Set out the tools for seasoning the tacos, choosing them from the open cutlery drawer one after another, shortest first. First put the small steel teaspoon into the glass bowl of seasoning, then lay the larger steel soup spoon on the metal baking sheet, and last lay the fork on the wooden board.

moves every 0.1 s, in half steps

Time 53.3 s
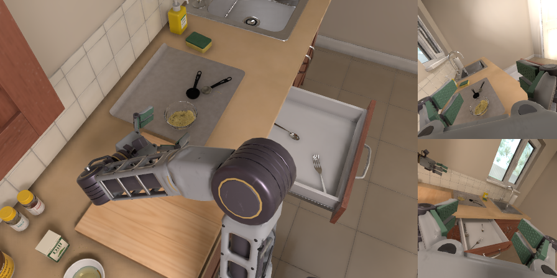C557 R630678333444514581581492558112e681764260 L475688384563512577576510436112e517626311

R501498496 L501496498500500500486
L507498509497498501500
L517502528497492503472
L531506553493486506500
R501498498 L541510575488482508485
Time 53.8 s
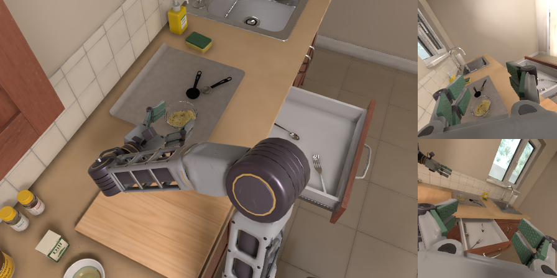C557 R630678333444515581581492558112e681764260 L479690392557517580580510441082e523627312

L549512588486480509500
L550514595486476509480e586528510
L552514598484476509500e582532509
R500496496 L550512597484476509480e579536512
L548512596484476509500e574540514
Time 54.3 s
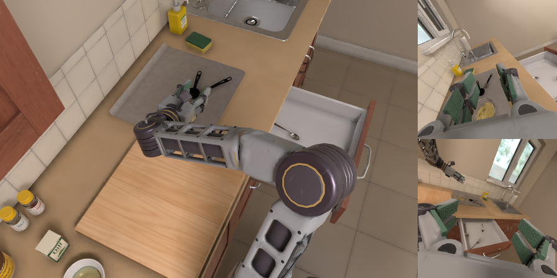C557 R630678333444515581581492558112e681764260 L492695418539534586589509456043e543634315

L549514599484474507482e561538514
L549514599483476506500e531520504
L548514596483476506500e515512506
L546510596485476505500e522526521
L547512598485476505500e528540537
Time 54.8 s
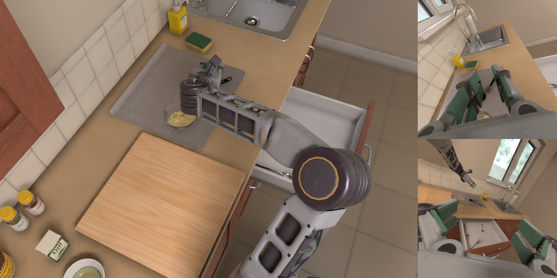C557 R630678333444515581581492558112e681764260 L505700445519549585596507474030e552640319

L548514596483476504500e525548544
L545514593484478502500e509542547
L543512586486480503500e499538547
L538510577488480502500e504548549
L539510571489480500500
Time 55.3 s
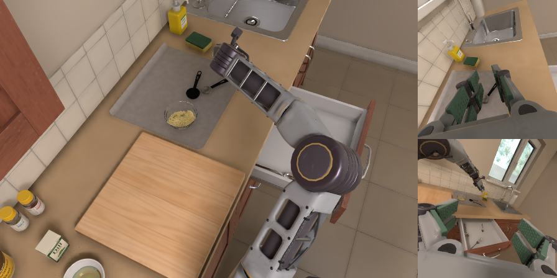C557 R630678333444515581581492558112e681764260 L516705468503562579599507491030e554651330

L543516564487480499500
L548520558487478499500
L552526553487478499500
L556530544489476500500
L560536534489474500500
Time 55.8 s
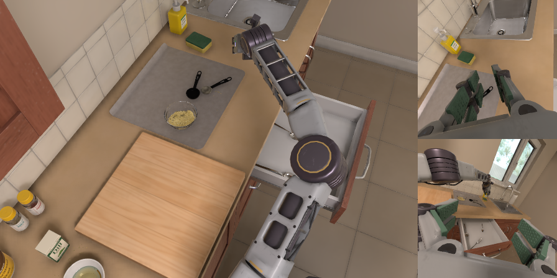C557 R630678333444515581581492558112e681764260 L530713482488571569599507511030e558671343

L567542522488474497500
L574550508489472496500
L582556494491468496500
L583560475493468497500
L583562460493468495500
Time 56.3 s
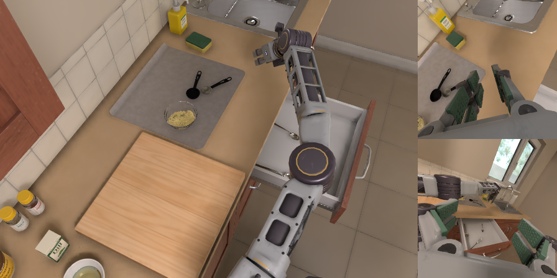C557 R630678333444515581581492558112e681764260 L550728482472578556593507537030e559689349

L581562448493470495500
L577560442493472497500
L576560440495472496500
L576560440495472496500
L576562440495472496500
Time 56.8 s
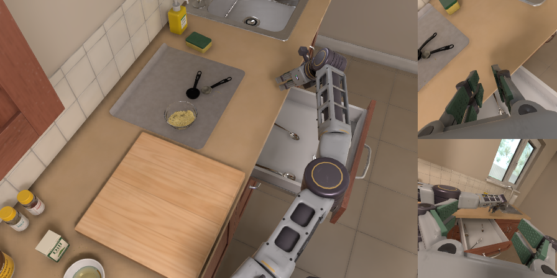C557 R630678333444514581581492558112e681764260 L571744467461582543580506560030e568699345

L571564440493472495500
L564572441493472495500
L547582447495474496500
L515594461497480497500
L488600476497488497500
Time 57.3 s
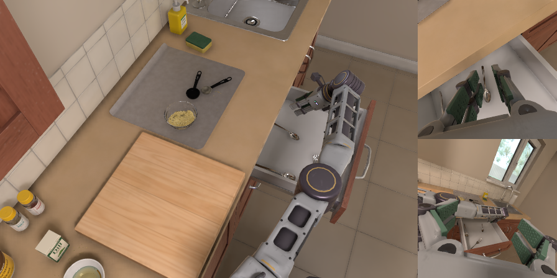C557 R630678333444514581581492558112e681764260 L583766456455584531565507575030e566709346

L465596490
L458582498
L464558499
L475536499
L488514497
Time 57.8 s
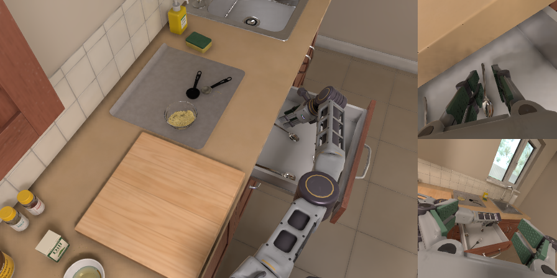C557 R630678333444514581581492558112e681764260 L575783456456585530565507576030e567718345

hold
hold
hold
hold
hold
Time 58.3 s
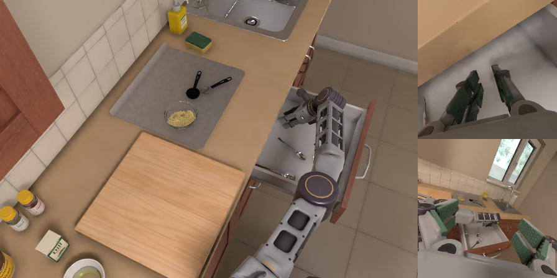C557 R630678333444514581581492558112e681764260 L575784456456585530565507576030e567718345

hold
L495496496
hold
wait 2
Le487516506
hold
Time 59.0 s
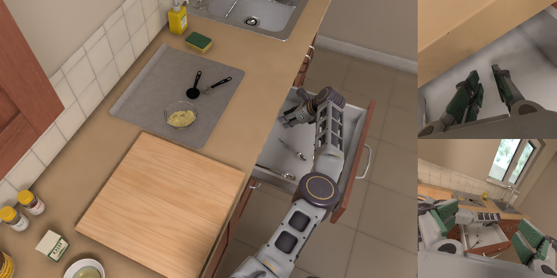C557 R630678333444514581581492558112e681764260 L575783456456584530565507576030e567719345

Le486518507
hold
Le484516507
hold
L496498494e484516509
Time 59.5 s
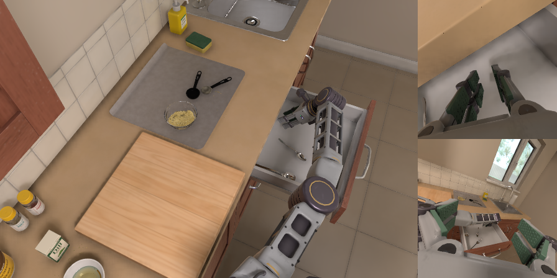C557 R630678333444514581581492558112e681764260 L575784456456585530565507576030e566723344

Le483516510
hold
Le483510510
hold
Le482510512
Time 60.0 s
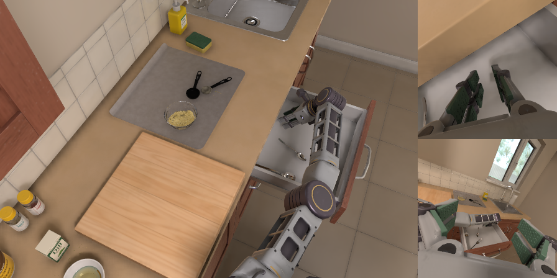C557 R630678333444514581581492558112e681764260 L575784456456585530565507576030e565726344

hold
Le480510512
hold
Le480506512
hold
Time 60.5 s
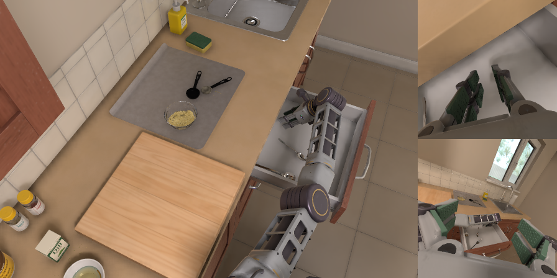C557 R630678333444514581581492558112e681764260 L575783456456584530565507576030e563730345

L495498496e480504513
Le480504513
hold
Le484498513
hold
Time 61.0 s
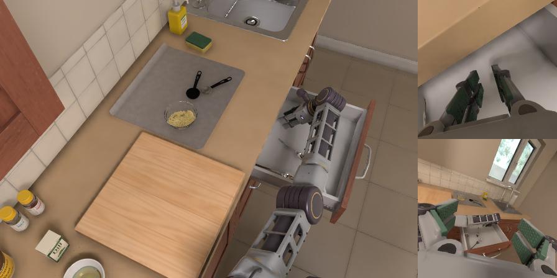C557 R630678333444514581581492558112e681764260 L575783456456584530565507576030e560732346

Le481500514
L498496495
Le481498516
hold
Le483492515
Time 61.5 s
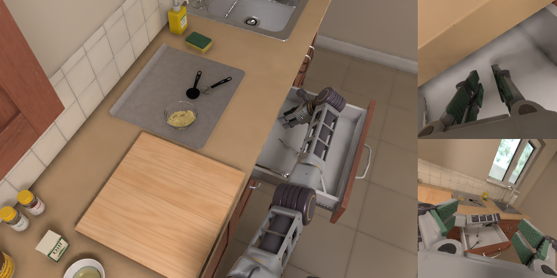C557 R630678333444514581581492558112e681764260 L575784456456585530565507576030e557734348

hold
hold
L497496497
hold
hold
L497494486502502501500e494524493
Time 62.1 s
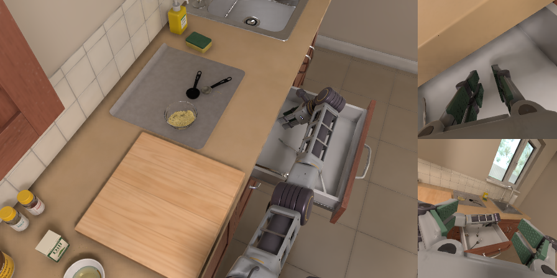C557 R630678333444514581581492558112e681764260 L575783456456585530565507576030e555735348

L495492474502506501500
L494494465502508501500
L497490460502510501500
L501490455502512501500
L501490453502514501500
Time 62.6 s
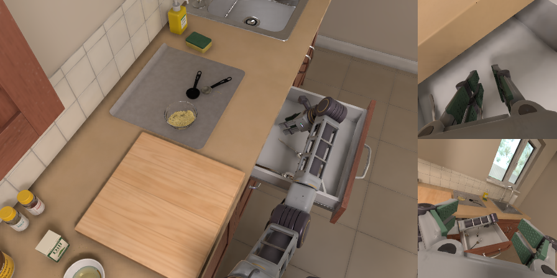C557 R630678333444514581581492558112e681764260 L575782447459584536572505570030e555753339

L504492446504516501500
L508494441504520501500
L507504451504518501500
L501514470502512501500e489530474
L497514486
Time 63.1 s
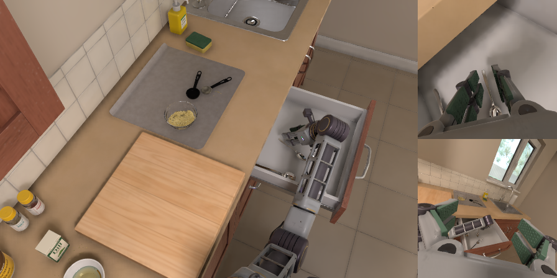C557 R630678333443514581581492558112e681764260 L576783436465583544581503559030e554767325

hold
hold
L499498497
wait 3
L497496497
L497494497
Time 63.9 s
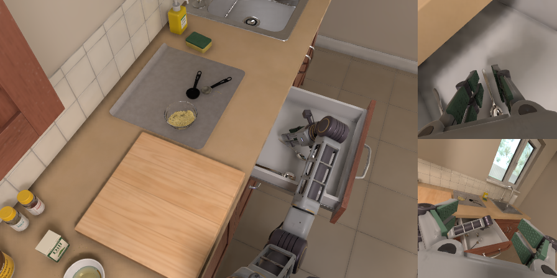C557 R630678333444514581581492558112e681764260 L576784435464583543581504559030e554768325

hold
L498496499
hold
L497502497
L497514492501498498500
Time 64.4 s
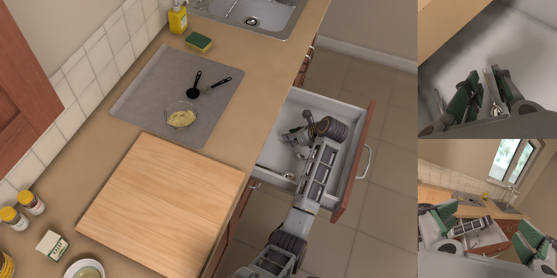C557 R630678333444514581581492558112e681764260 L576784435464583543581504559030e554768325

L496524488
L497528490
L498524493503500499500
L499518497
L499510497
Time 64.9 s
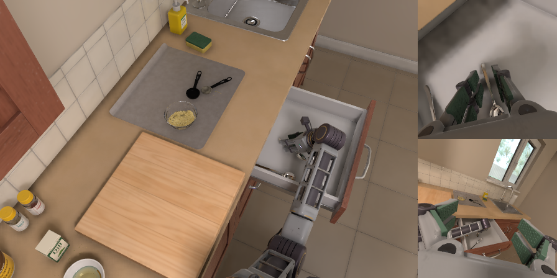C557 R630678333444514581581492558112e681764260 L576790434465583544580502560030e553771321

hold
hold
L498502499498500499470
hold
hold
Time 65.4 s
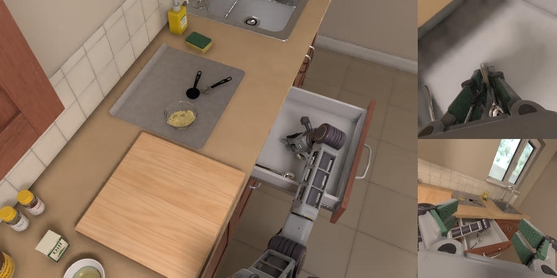C557 R630678333444514581581492558112e681764260 L576791434465583544580502560006e553771321

hold
L497498497
L497482497
L498462499e501490513
L498444499e503484519
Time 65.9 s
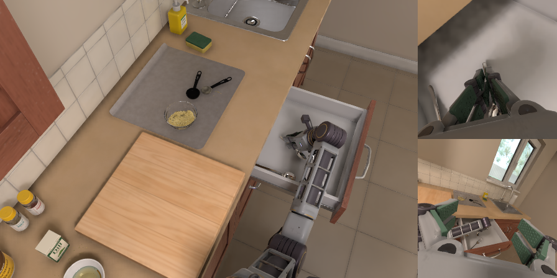C557 R630678333444514581581492558112e681764260 L575786433465583544580502560005e553770322

L498440499e505482519
L499458497
hold
L498496499
hold
L498496499
hold
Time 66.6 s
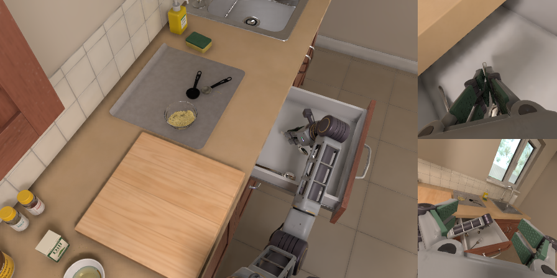C557 R630678333444514581581492558112e681764260 L576780433465583544580502560005e554768324

L498494499
R498488499e498494499 L498488499e500488504
R498478499e498482499 L499478497e500478504
R497466497e498472499 L499468497e501466503
R497458497e500462500 L499458497e501458503
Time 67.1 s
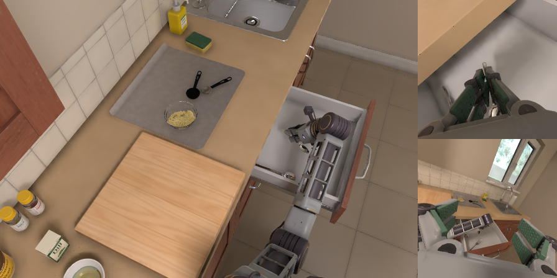C557 R630673333444514581581492558112e681761260 L576775433465583544580502560005e554765324

R497448497e501454503 L498448499e502452505
R498444499e504448506 L498442499e503448508
R498450499e501454503 L498450499e502452505
R498454499e498460499 L498454499e500454504
R497456497e496462499 L497456497e501454503
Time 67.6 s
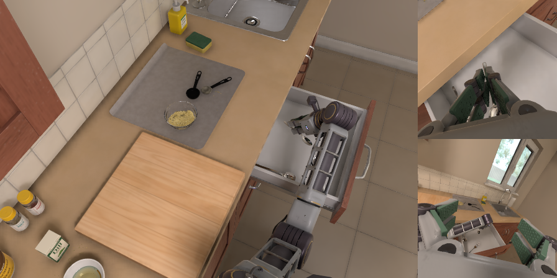C557 R630661333444514581581492558112e682748262 L576762434465583544580502560005e554753324

R497454497e498460499 L497456497e501454503
R496456499e499460497 L499456497e500454504
R498454499e500458500 L498452499e500452506
R498456499e499460497 L498454499e500454504
R497456497e499460497 L498456499e500454504
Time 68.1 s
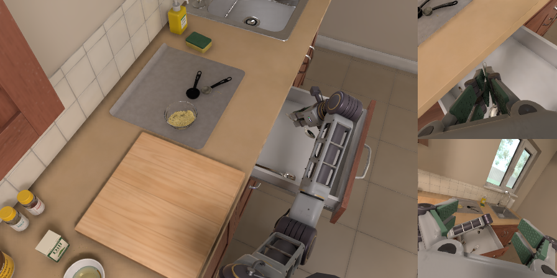C557 R630649333444514581581492558112e682737262 L576751433465583544580502560005e554742324

R497454497e498460499 L499456497e501452503
R497454497e498460499 L499454497e501452503
R498454499e498458499 L499454497e500452504
R498454499e498458499 L498454499e500452504
R496452499e500458500 L496452499e500452504
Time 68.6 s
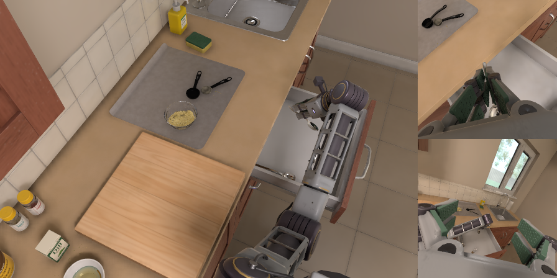C557 R630638333444514581581492558112e682725261 L576739433465583544580502560005e554730324

R497454497e498458499 L496452499e500452504
R497456497e499460497 L498456499e500452504
R497460497e496466494 L499462497e499454502
R496470499e494474489 L499470497e499460502
R498482499e495486491 L497482497e499474502
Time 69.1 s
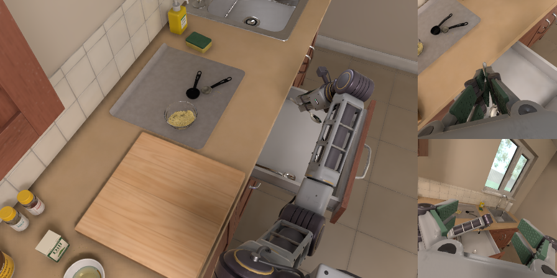C557 R630629333444514581581492558112e681715260 L576730433465583544580502560005e554719324

L496492499
hold
hold
hold
hold
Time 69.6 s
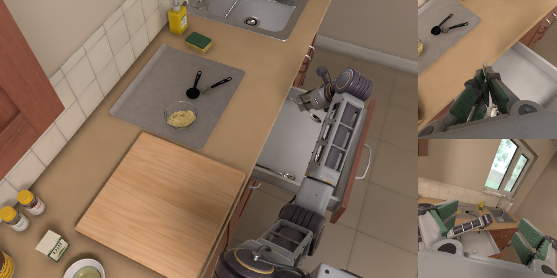C557 R630629333444514581581492558112e681715260 L576730434465583544580502560005e554718324

L480492503502496501500
L457490506503494503500
L429486515505490504500
L411484519507486505500e467508517
L397486522508482507500e460510521
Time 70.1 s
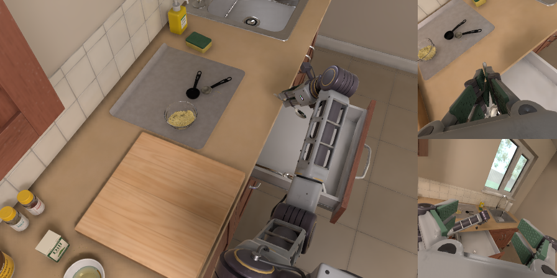C557 R630628333444514581581492558112e681715260 L560727437459580544575502567005e550720325

L391490521510482508500e457510517
L388494518510482508500e457510515
L389496514509482510500e456510513
L390504510507482509500e459510512
L389506510507480509500e457510511
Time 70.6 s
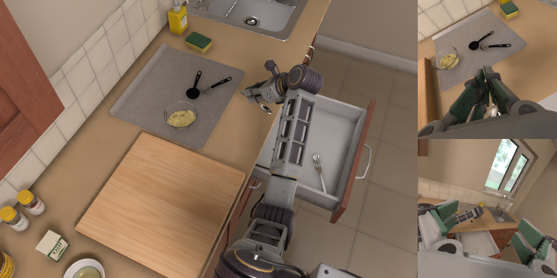C557 R630628333444514581581492558112e681715260 L531728442446573541562502578005e538724328

L387504507507482509500e456510508
L389504503507484509500e455508506
L390502501507484509500e455506506
L390498500505484509500e456504508
L389498497505486509500e456504508
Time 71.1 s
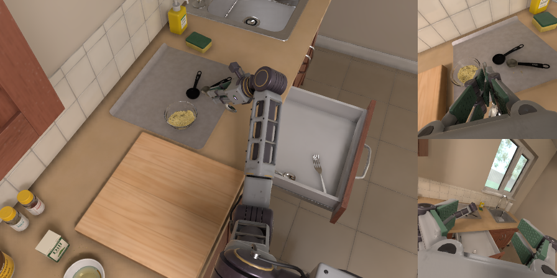C557 R630628333444514581581492558112e681714260 L502730443434566536550502587005e526727329

L389496497505486509500e456502508
L391496498505486509500e456500508
L390498495503486508500e455498510
L396496496503486508500e458496509
L408494494503488508500e462496509
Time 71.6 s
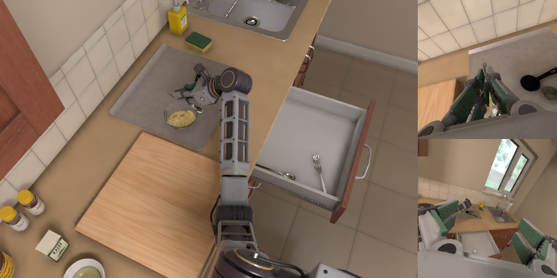C557 R630628333444515581581492558112e681714260 L474730442425560529538502592005e514727330

L430496492502492505500
L454498492503494503500
L479496494
L495496496
hold
hold
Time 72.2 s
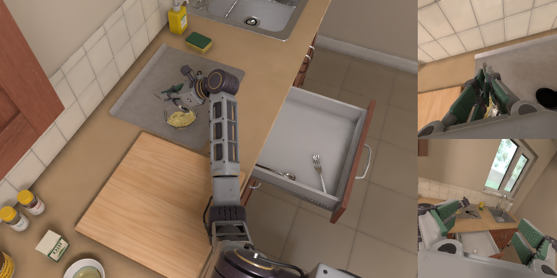C557 R630628333444515581581492558112e681714260 L465730442423558527535502594005e510728330

hold
hold
L501494496
L504494495
hold
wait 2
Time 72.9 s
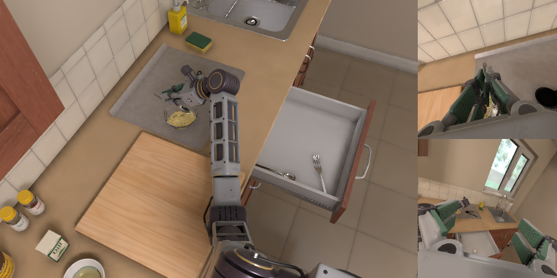C557 R630628333444515581581492558112e681714260 L466730441423558528535502594005e510728330

L498512493
L496528488
L498536488
L498534493
L500528496e495502496
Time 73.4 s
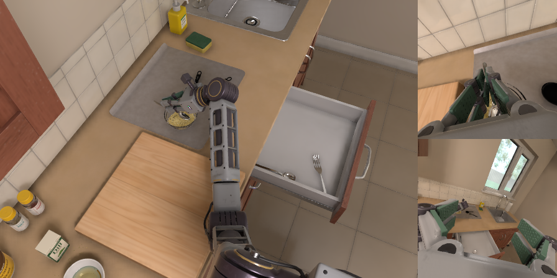C557 R630628333444515581581492558112e681714260 L465738440423558527535502594005e510730327

L501518496
L501510496
L500508496500500500514
L499502497
hold
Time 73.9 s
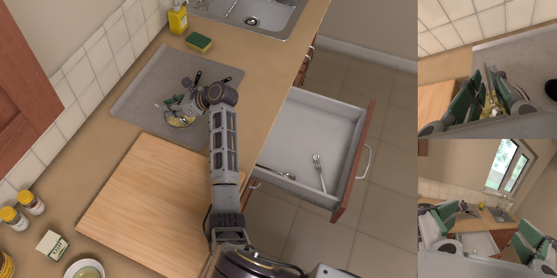C557 R630628333444515581581492558112e681714260 L465741440423558527535502594020e509730326

hold
hold
hold
hold
hold
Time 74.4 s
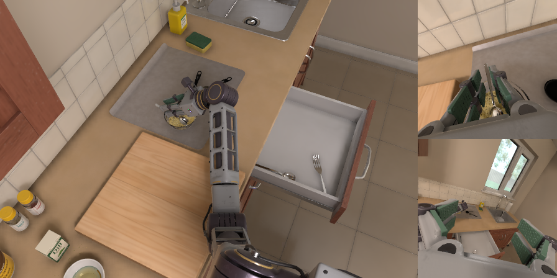C557 R630628333444515581581492558112e681714260 L465741440423558527535502594020e509730326

hold
hold
hold
L501492496
L501476496
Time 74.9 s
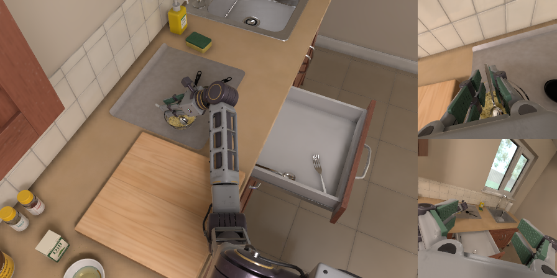C557 R630628333444515581581492558112e681714260 L465740440423558527535502594020e509730326

L506460496
L531454493498502499500
L561460488497504497511e524496505
L588474483496506494500e533500498
L602488480496506494500e541502495
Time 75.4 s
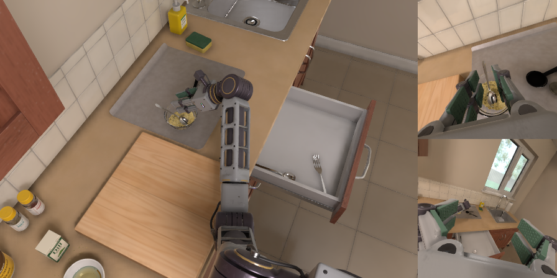C557 R630628333444515581581492558112e681714260 L479732438426561529538503592031e514730326

L607496480495506496500e548502493
L609498481495506496500e550500492
L607498480495506496500e548496493
L607500480496508494500e548494493
L606502477496506494500e550494494
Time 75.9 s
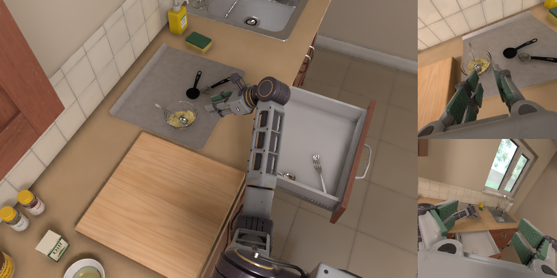C557 R630628333444515581581492558112e681714260 L507733433430565531544505590031e526731323

L606504477496506494500e550492494
L608508478495506496500e550490494
L604512477495504496500e548488493
L602520471495502496500e547490489
L598526470497502497500e544492487
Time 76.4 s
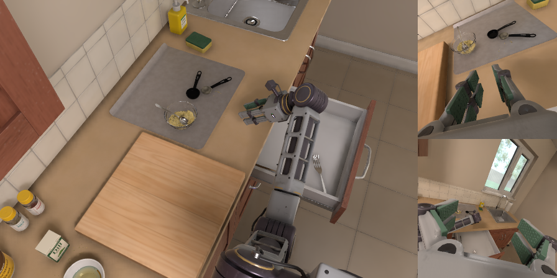C557 R630628333444514581581492558112e681714260 L535737427434568531547507588031e538729320

L594536468e542494482
L589546466499500497500e540494481
L579558463501498498500e534496479
L570568459500496500500e529498477
L559578459500496500500e519500480
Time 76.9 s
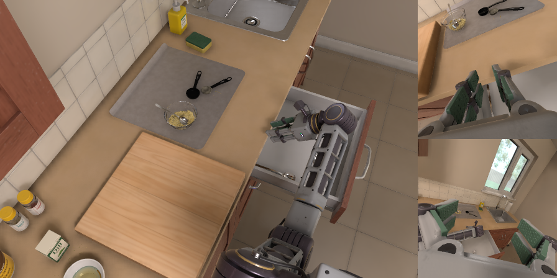C557 R630628333444514581581492558112e681714260 L557752418433569529546507589031e548729314

L549586463499496497500e501504492
L524592473498498495500e486508497
L497596481495502491500e483512493
L475592492490506487500e480514490
L463580501488508487500e476512495
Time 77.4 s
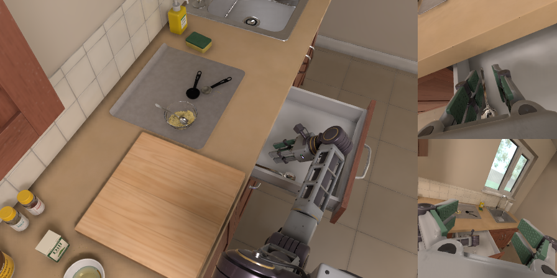C557 R630628333444514581581492558112e681714260 L559776413438574527547508588031e545732310

L464558503491508490500
L473538504494506493500
L487516501
hold
hold
hold
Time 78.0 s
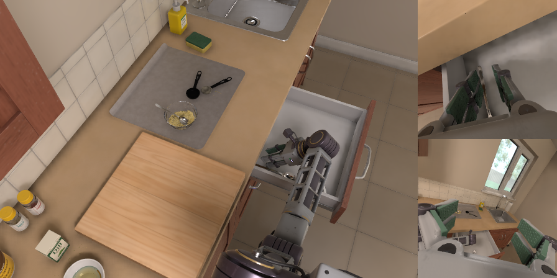C557 R630628333444514581581492558112e681714260 L554784413441577526551510586031e542733309

hold
hold
L498498499
L496498500
hold
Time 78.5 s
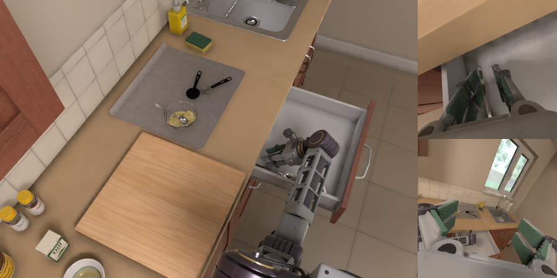C557 R630628333444514581581492558112e681714260 L554784414441577526551510586031e542733309

hold
hold
L493508486497496501500
L485518477497492501500
L485524479497492501500
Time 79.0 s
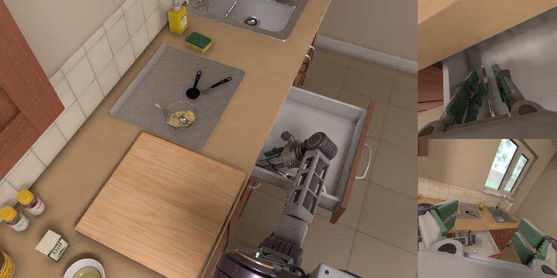C557 R630628333444514581581492558112e681714260 L552786411440577523547511587031e541734308

L490524487499494502500
L497520492
L499512497
L499508497
L499506497498500499500
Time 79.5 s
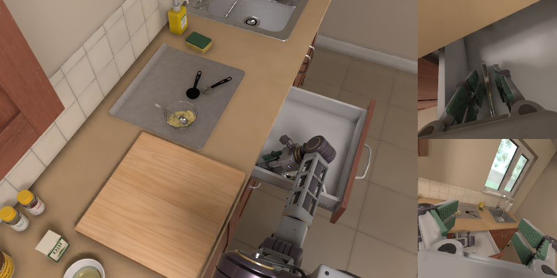C557 R630628333444514581581492558112e681714260 L552790410439576522546511588031e542734308

hold
hold
L498506495498500499469
hold
hold
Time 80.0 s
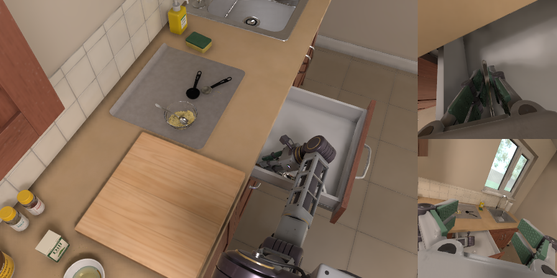C557 R630628333444514581581492558112e681714260 L552790410439576522546511588008e542734308

hold
hold
hold
L497496497
L497486497
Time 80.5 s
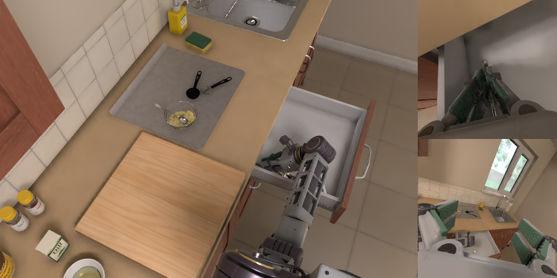C557 R630628333444514581581492558112e681714260 L552790410439577521546512588007e542734308

L499468502
L503454508e502492516
L506450513e505490521
L506456513e506488522
L505472509
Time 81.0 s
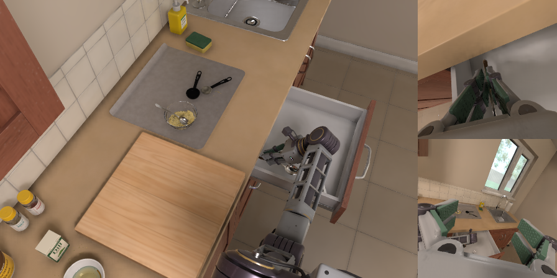C557 R630628333444514581581492558112e681714260 L553780412439577521546512588007e542733310

hold
L498494499
hold
L499496497
L510492497
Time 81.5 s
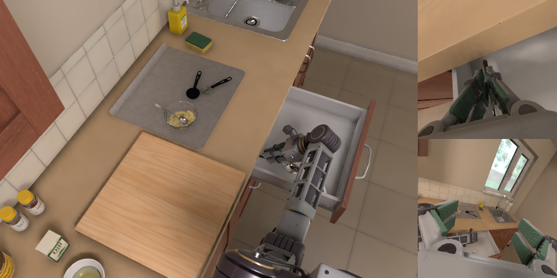C557 R630628333444514581581492558112e681714260 L553779413439577521546512588007e543732311

L527482498500502500500
L550468498500506500500
L572458498500508500500
L589448499502510501500e543468521
L595444499502510501500e538464530
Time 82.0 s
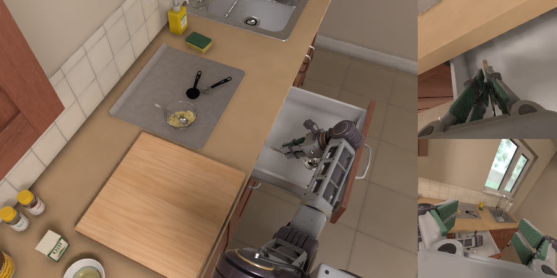C557 R630628333444514581581492558112e681714260 L571770413440576525551512585007e550728313

L587436504500510500500e536462534
L569424516500512500500e535458536
L529420531500512500500e520466536
L477424547500510500500e494478536
L433436555500506500500e475492537
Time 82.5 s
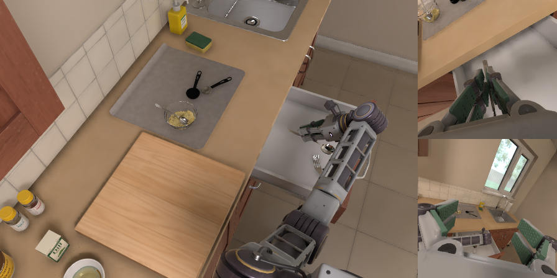C557 R631628333444514581581492558112e681714260 L579752421442576531559512580007e555720320

L413442558500504500500e464498535
L411448555502504501500e464498535
L410448555501504503500e462494537
L412450553501504503500e464490537
L412452553502504501500
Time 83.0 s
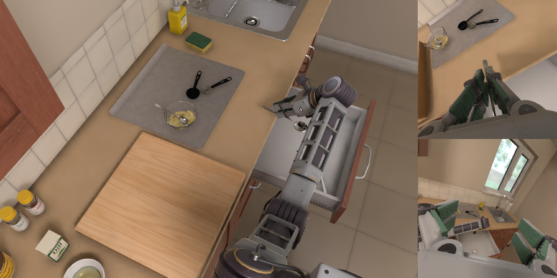C557 R630628333444514581581492558112e681714260 L556739436443575533562512578007e545720329

L410456555502504501500
L408458554502506501500
L404462552500506500500
L404468552500506500500
L403472554502506501500
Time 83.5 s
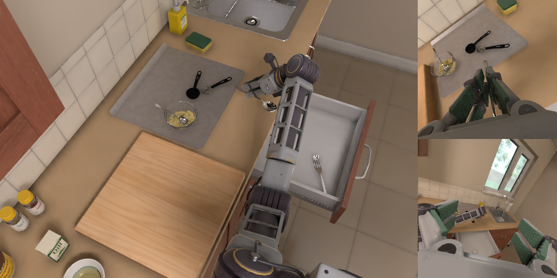C557 R630628333444514581581492558112e681714260 L531730451445575536565512575007e536717337

L402480552502506501500e452480535
L400484551502508501500e448480533
L398490550502508501500e449478531
L399498548502508501500e457478528
L400504546500508500500e473476526
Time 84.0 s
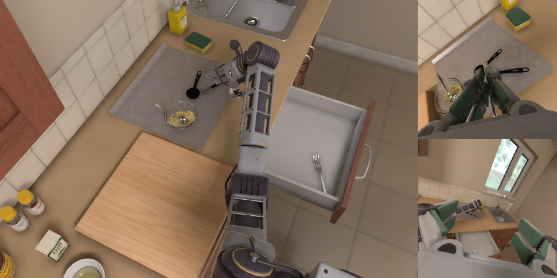C557 R630628333444514581581492558112e681714260 L505728465446574540570512571007e523712344

L402508545500510500500e473474526
L402510545502510501500e473470526
L401512545502510501500e472464528
L399514544502510501500
L397520537502510501500
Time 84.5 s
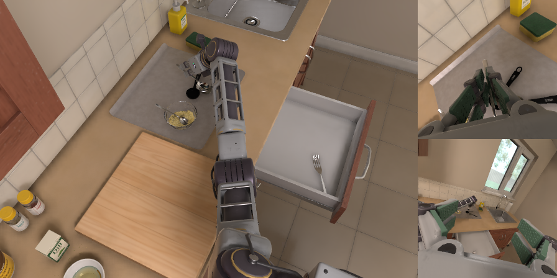C557 R630628333444515581581492558112e681714260 L478732477450574544575513565007e515704351

L399528527502508501500e461462523
L403540511502508501500
L412548493502508501500
L426552481502506501500e474508494
L445550481500504500500e483506495
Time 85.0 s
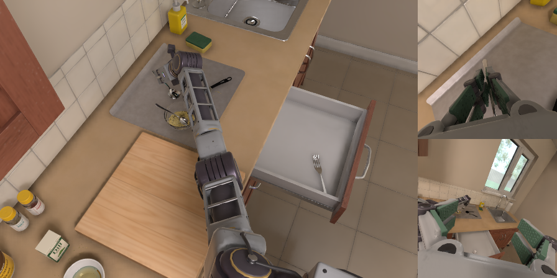C557 R630628333444515581581492558112e681714260 L454745479453574548579512560007e505702353

L472542485500502500500e486500499
L489532489e488498502
L500516496
L502512494
L501504496500500500521
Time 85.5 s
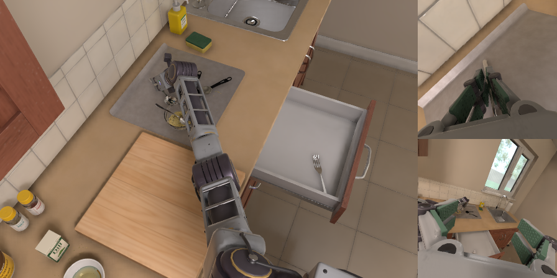C557 R630628333444515581581492558112e681714260 L452752478453574548580512559007e503703352

hold
hold
hold
L503500497
hold
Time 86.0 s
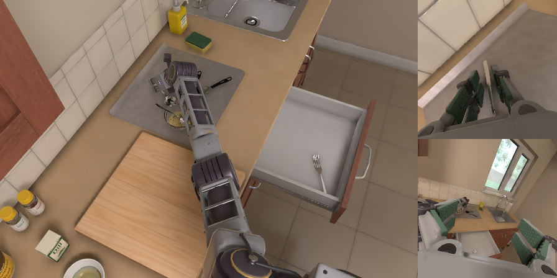C557 R630628333444515581581492558112e681714260 L452752478453574548580512559027e503702352

hold
hold
hold
hold
hold
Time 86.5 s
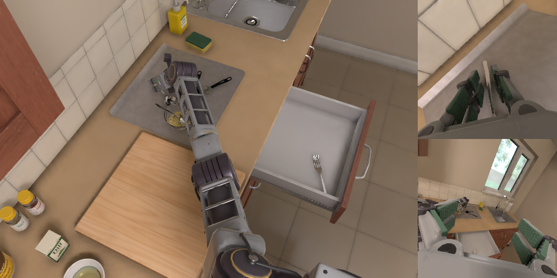C557 R630628333444515581581492558112e681714260 L452752478453574548580512559027e503702352

hold
hold
hold
hold
hold
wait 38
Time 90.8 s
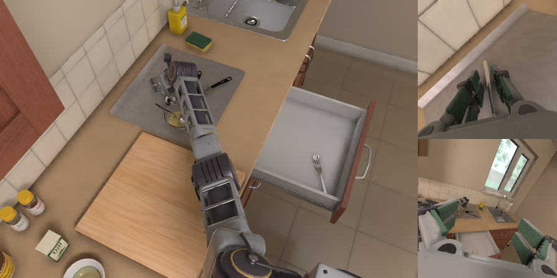C557 R630628333444515581581492558112e681714260 L452752478453574548580512559027e503702352

hold
hold
hold
hold
hold
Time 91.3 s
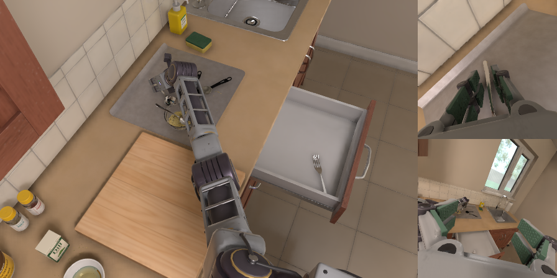C557 R630628333444515581581492558112e681714260 L452752478453574548580512559027e503702352

hold
hold
hold
hold
hold
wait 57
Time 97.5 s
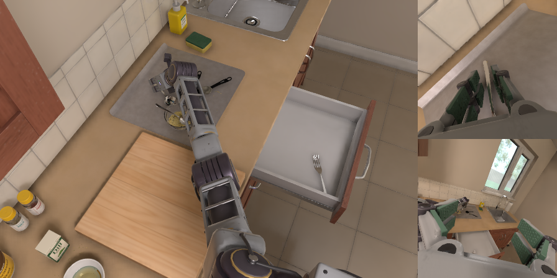C557 R630628333444515581581492558112e681714260 L452752478453574548580512559027e503702352

hold
hold
hold
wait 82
L502478494
L509460495
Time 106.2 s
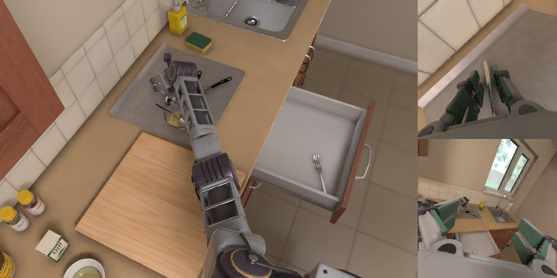C557 R630628333444515581581492558112e681714260 L452751478453574548580512559028e503703352

L535448494498502499500
L568452490495504496500
L595466488495506496500
L608480489493506495500
L614488489493506495500e548502498
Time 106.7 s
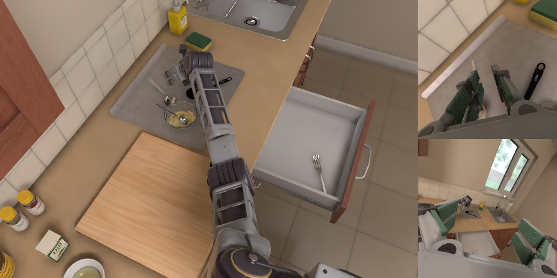C557 R630628333444515581581492558112e681714260 L470742476457577547582512556029e514706350

L610488490493506497500e544498498
L615490487491508496500e546496499
L614488489491508494500
L612488488493506495500
L614486489493506495500
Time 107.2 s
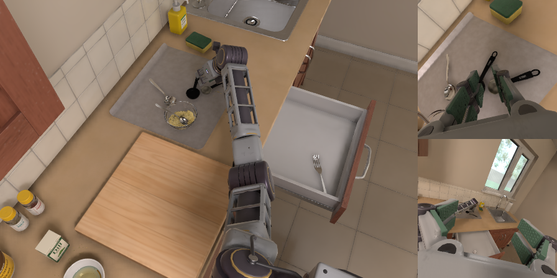C557 R630628333444515581581492558112e681714260 L499740474463582545586512550029e527706349

L612488488491506494500
L610488488491506494500
L612490488493506495500e534470507
L614490489493508495500e533466509
L609490485493508497500e536464508
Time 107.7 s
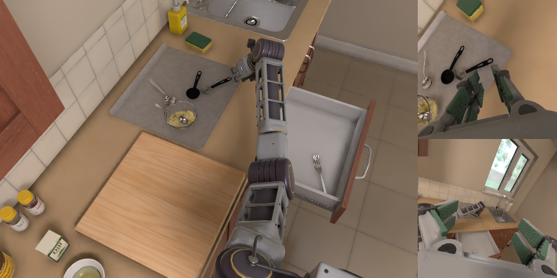C557 R630628333444514581581492558112e681714260 L529738472469586541589512544029e538700349

L609490479493506497500e539466505
L607488474493504497500e537470499
L608486467495504496500
L602488459497504497500
L599488451496504499500
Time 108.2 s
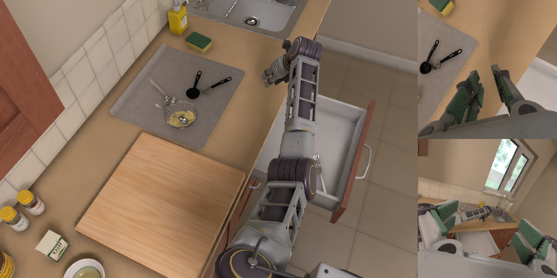C557 R630628333444515581581492558112e681714260 L557736466473589537591512539029e550696346

L596488441
L592490435498502499500
L587490427501502498500e541520456
L578490423502500501500e534526453
L574490417e522530455
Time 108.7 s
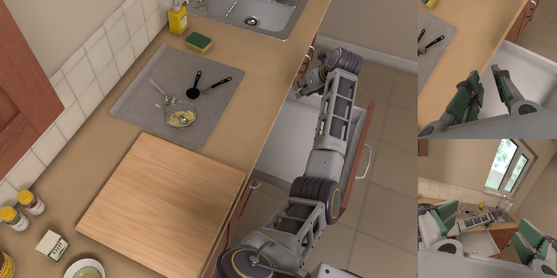C557 R630628333444514581581492558112e681714260 L581733449474589538592511537029e562702334

L568492415504498501500e512536458
L563492411506498502500e498542462
L558494409503498503500e488540471
L558494407503496503500e482534480
L558494409504496501500e486528481
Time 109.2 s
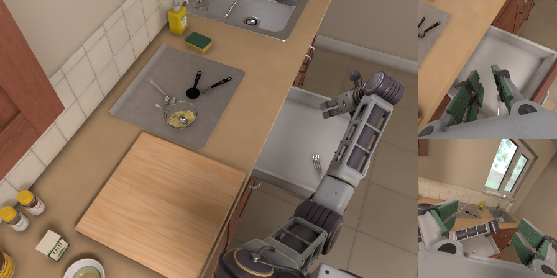C557 R630628333443514581581492558112e681714260 L599731425471587541591511539029e562714323

L556494406504498501500e487522484
L554500407502498501500e487518489
L546522411499500502500e484522487
L532550420496504500500e479528483
L507580445490510498500e468536477
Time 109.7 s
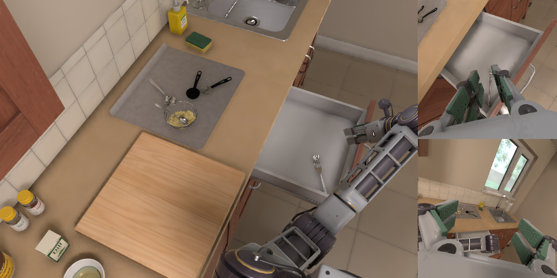C557 R631628333444514581581492558112e681715260 L613735402470585543591512539029e557721317

L483598472489512496500e463538475
L467608491487514495500e459536477
L464608499485514494500e467532474
L463606501485514494500
L464606499486514497500
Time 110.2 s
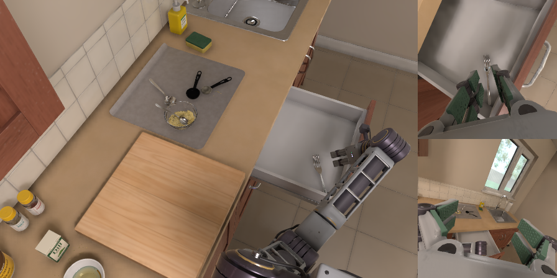C557 R630628333444514581581492558112e681714260 L607763398479591536596512527029e548731309

L466596499488514497500
L468592498488514497500
L475570499491510496500
L481548499493506497500
L491520501496504499500
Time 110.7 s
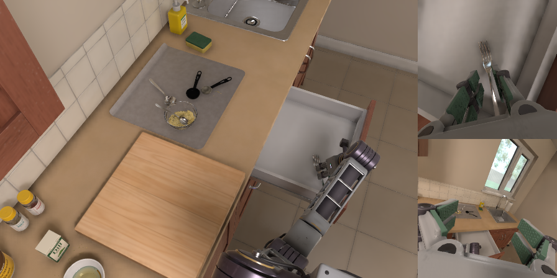C557 R630628333444514581581492558112e681714260 L601784398484595529598512516029e543734306

L496504499
hold
hold
L496510499502498501500
L496522500504496501500
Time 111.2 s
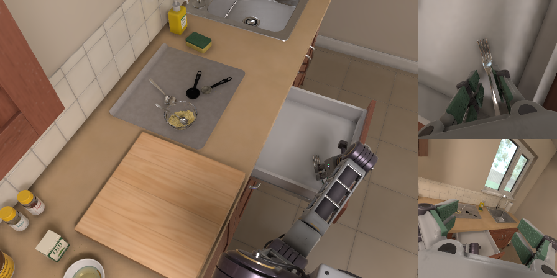C557 R630628333444514581581492558112e681714260 L600787398484594529598512516029e543734306

L496526499
L496520499
L496516499
L498512499
hold
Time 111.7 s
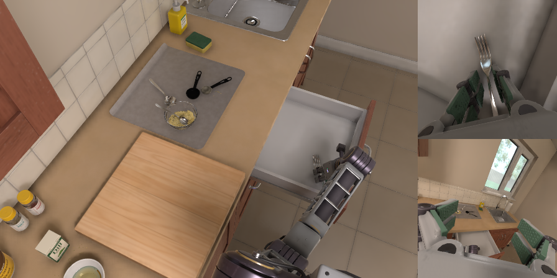C557 R630628333444514581581492558112e681714260 L600791398484594530598511517028e543734306

hold
L494508498499498502497
hold
hold
hold
hold
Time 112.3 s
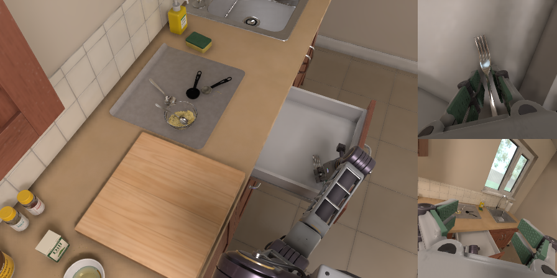C557 R630628333444514581581492558112e681714260 L601791398484594529598511518025e543734306

L492508499501500503474
hold
hold
hold
L494498498
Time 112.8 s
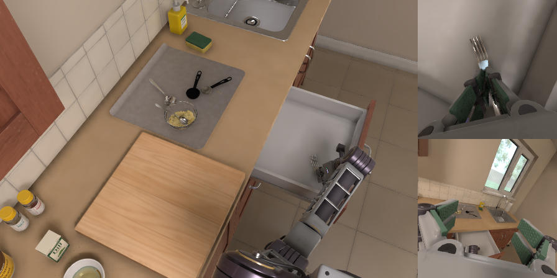C557 R630628333444514581581492558112e681714260 L600791399484594530598511518006e543734306

L494488498
L496472499
L498452499e501494509
L499450497e500494511
L498454499
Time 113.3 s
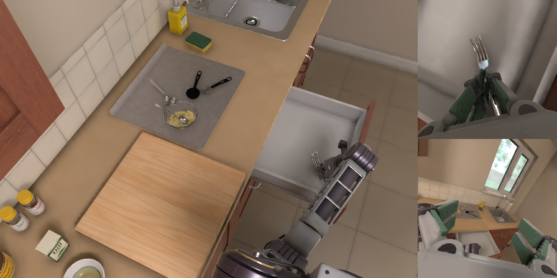C557 R630628333444514581581492558112e681714260 L600784398483594530598512517006e542734306

L498470499
L498484499
hold
hold
hold
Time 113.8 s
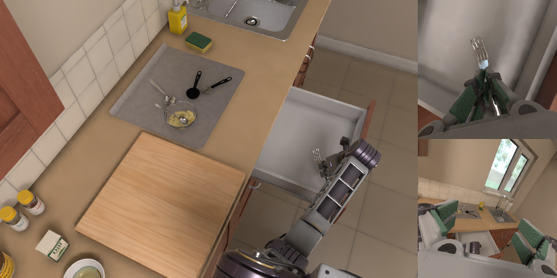C557 R630628333444514581581492558112e681714260 L600780398483594530598512518006e543734306

L495484513500496500500e518490509
L490468526500490500500
L468448532500484500500
L440436532500480500500e505492515
L420430529500480500500e502496507
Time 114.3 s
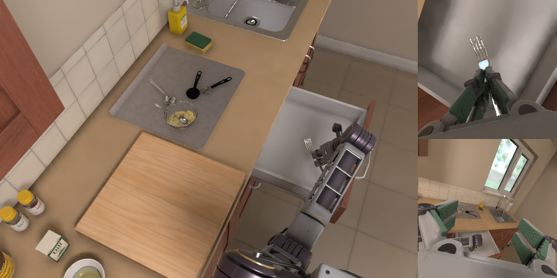C557 R631628333444514581581492558112e681714260 L592769405480594527595512529006e545732308

L413428524500480500500e507494505
L411428523502480501500e502494512
L411430523501482503500e502492516
L408430521499480502500e507490516
L405432516500480500500e503488520
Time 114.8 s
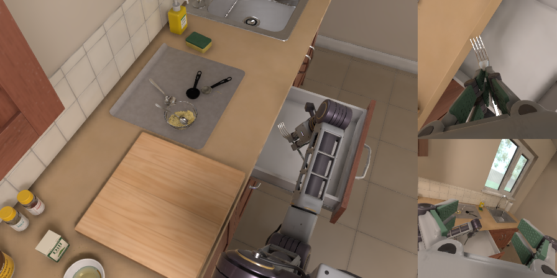C557 R630628333444514581581492558112e681714260 L568752411476594523588511545006e546731310

L403438511499480502500e504490517
L399444505501478503500e507490516
L397450498499478502500e501494513
L393452494499478502500e504492510
L391460487499478502500e499496508
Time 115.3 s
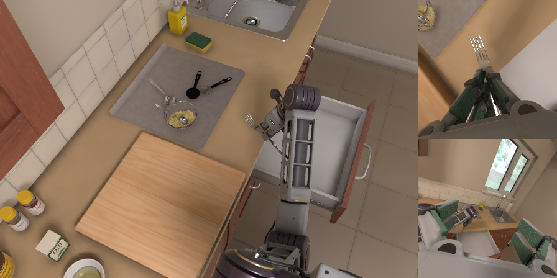C557 R630628333444514581581492558112e681714260 L542739412472594518578512561006e547730312

L391468481501478503500e489502506
L390476474501478503500e497502501
L390482469500478500500e496502500
L392486464500478500500
L393490462499480502500e487504501
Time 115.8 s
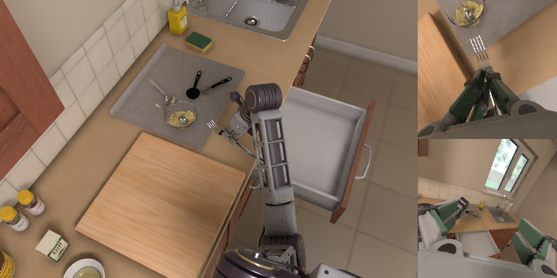C557 R630628333444514581581492558112e681714260 L513734404469594513565511575006e544731312

L391492461499480502500e497500503
L393492462499480502500e493500508
L393494462499480502500e498496510
L393500460499482502500e492500510
L398512460499488502500e478508502
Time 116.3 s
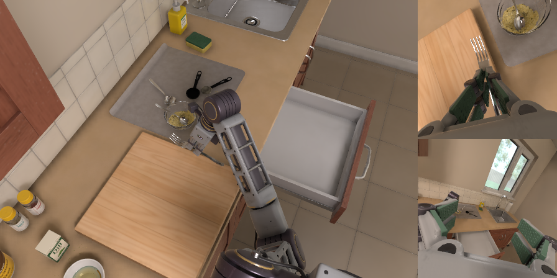C557 R630628333444514581581492558112e681714260 L486734394467594507551512585006e543731313

L401524461501492503500e480510496
L423530467e500502496
L449530476500498500500e506500496
L477526487
L493522495
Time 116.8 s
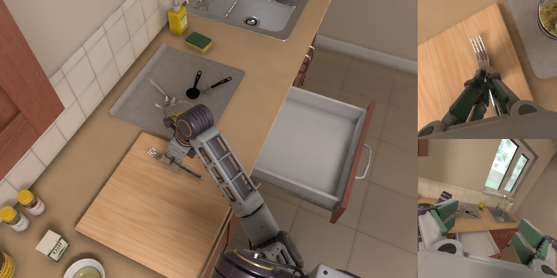C557 R630628333444515581581492558112e681714260 L471742388466594506549512586006e541733311

L501516498
L501510498500500500522
L499504497
hold
hold
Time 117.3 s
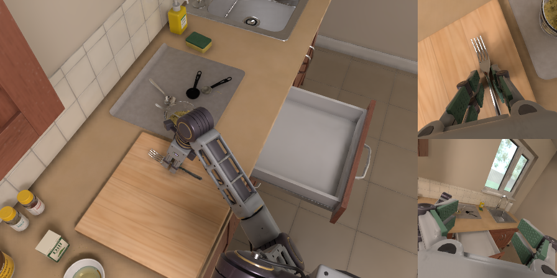C557 R630628333444514581581492558112e681714260 L471744388466594506549512586027e541733310

hold
hold
hold
hold
hold
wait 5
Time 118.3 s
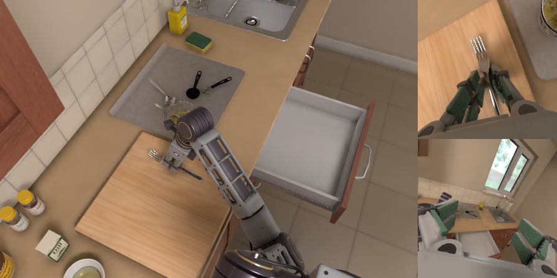C557 R630628333444514581581492558112e681714260 L471744388466594506549512587027e541733310

L501484498
L501464498502500501520
L506438496505498504500
L513422494510498508540e503494510
L523412490516496513532e510498496
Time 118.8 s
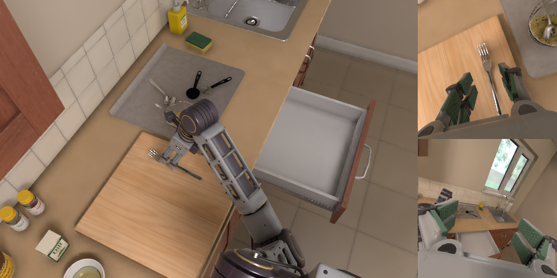C557 R630628333444515581581492558112e681714260 L473731388462592510547510587066e542732312

L530410488523496518535e519500484
L532416489523496518500e511504478
L530428490519496516534e495510479
L521446491515496512500e482512484
L513466494510496508500e487510490
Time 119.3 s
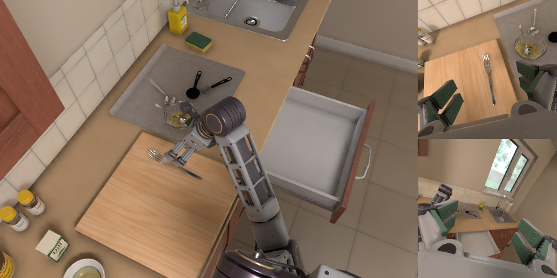C557 R630628333444514581581492558112e681714260 L480713386449583524543501590112e543734307

L505482498505498504500e493504497
L501492498e499502502
hold
hold
hold
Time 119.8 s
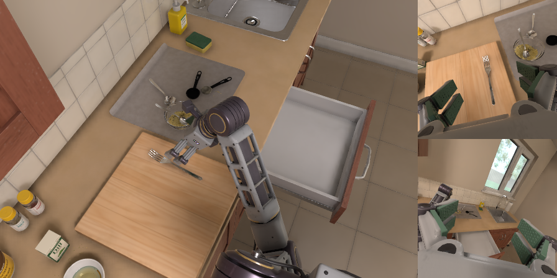C557 R630628333444515581581492558112e681714260 L481712386448582524543500590112e542734307

hold
hold
hold
hold
hold
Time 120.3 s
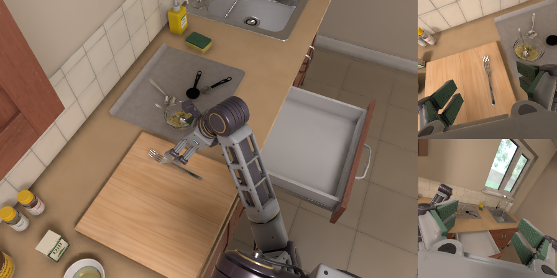C557 R630628333444514581581492558112e681714260 L481712386448582524543500590112e542734307

done
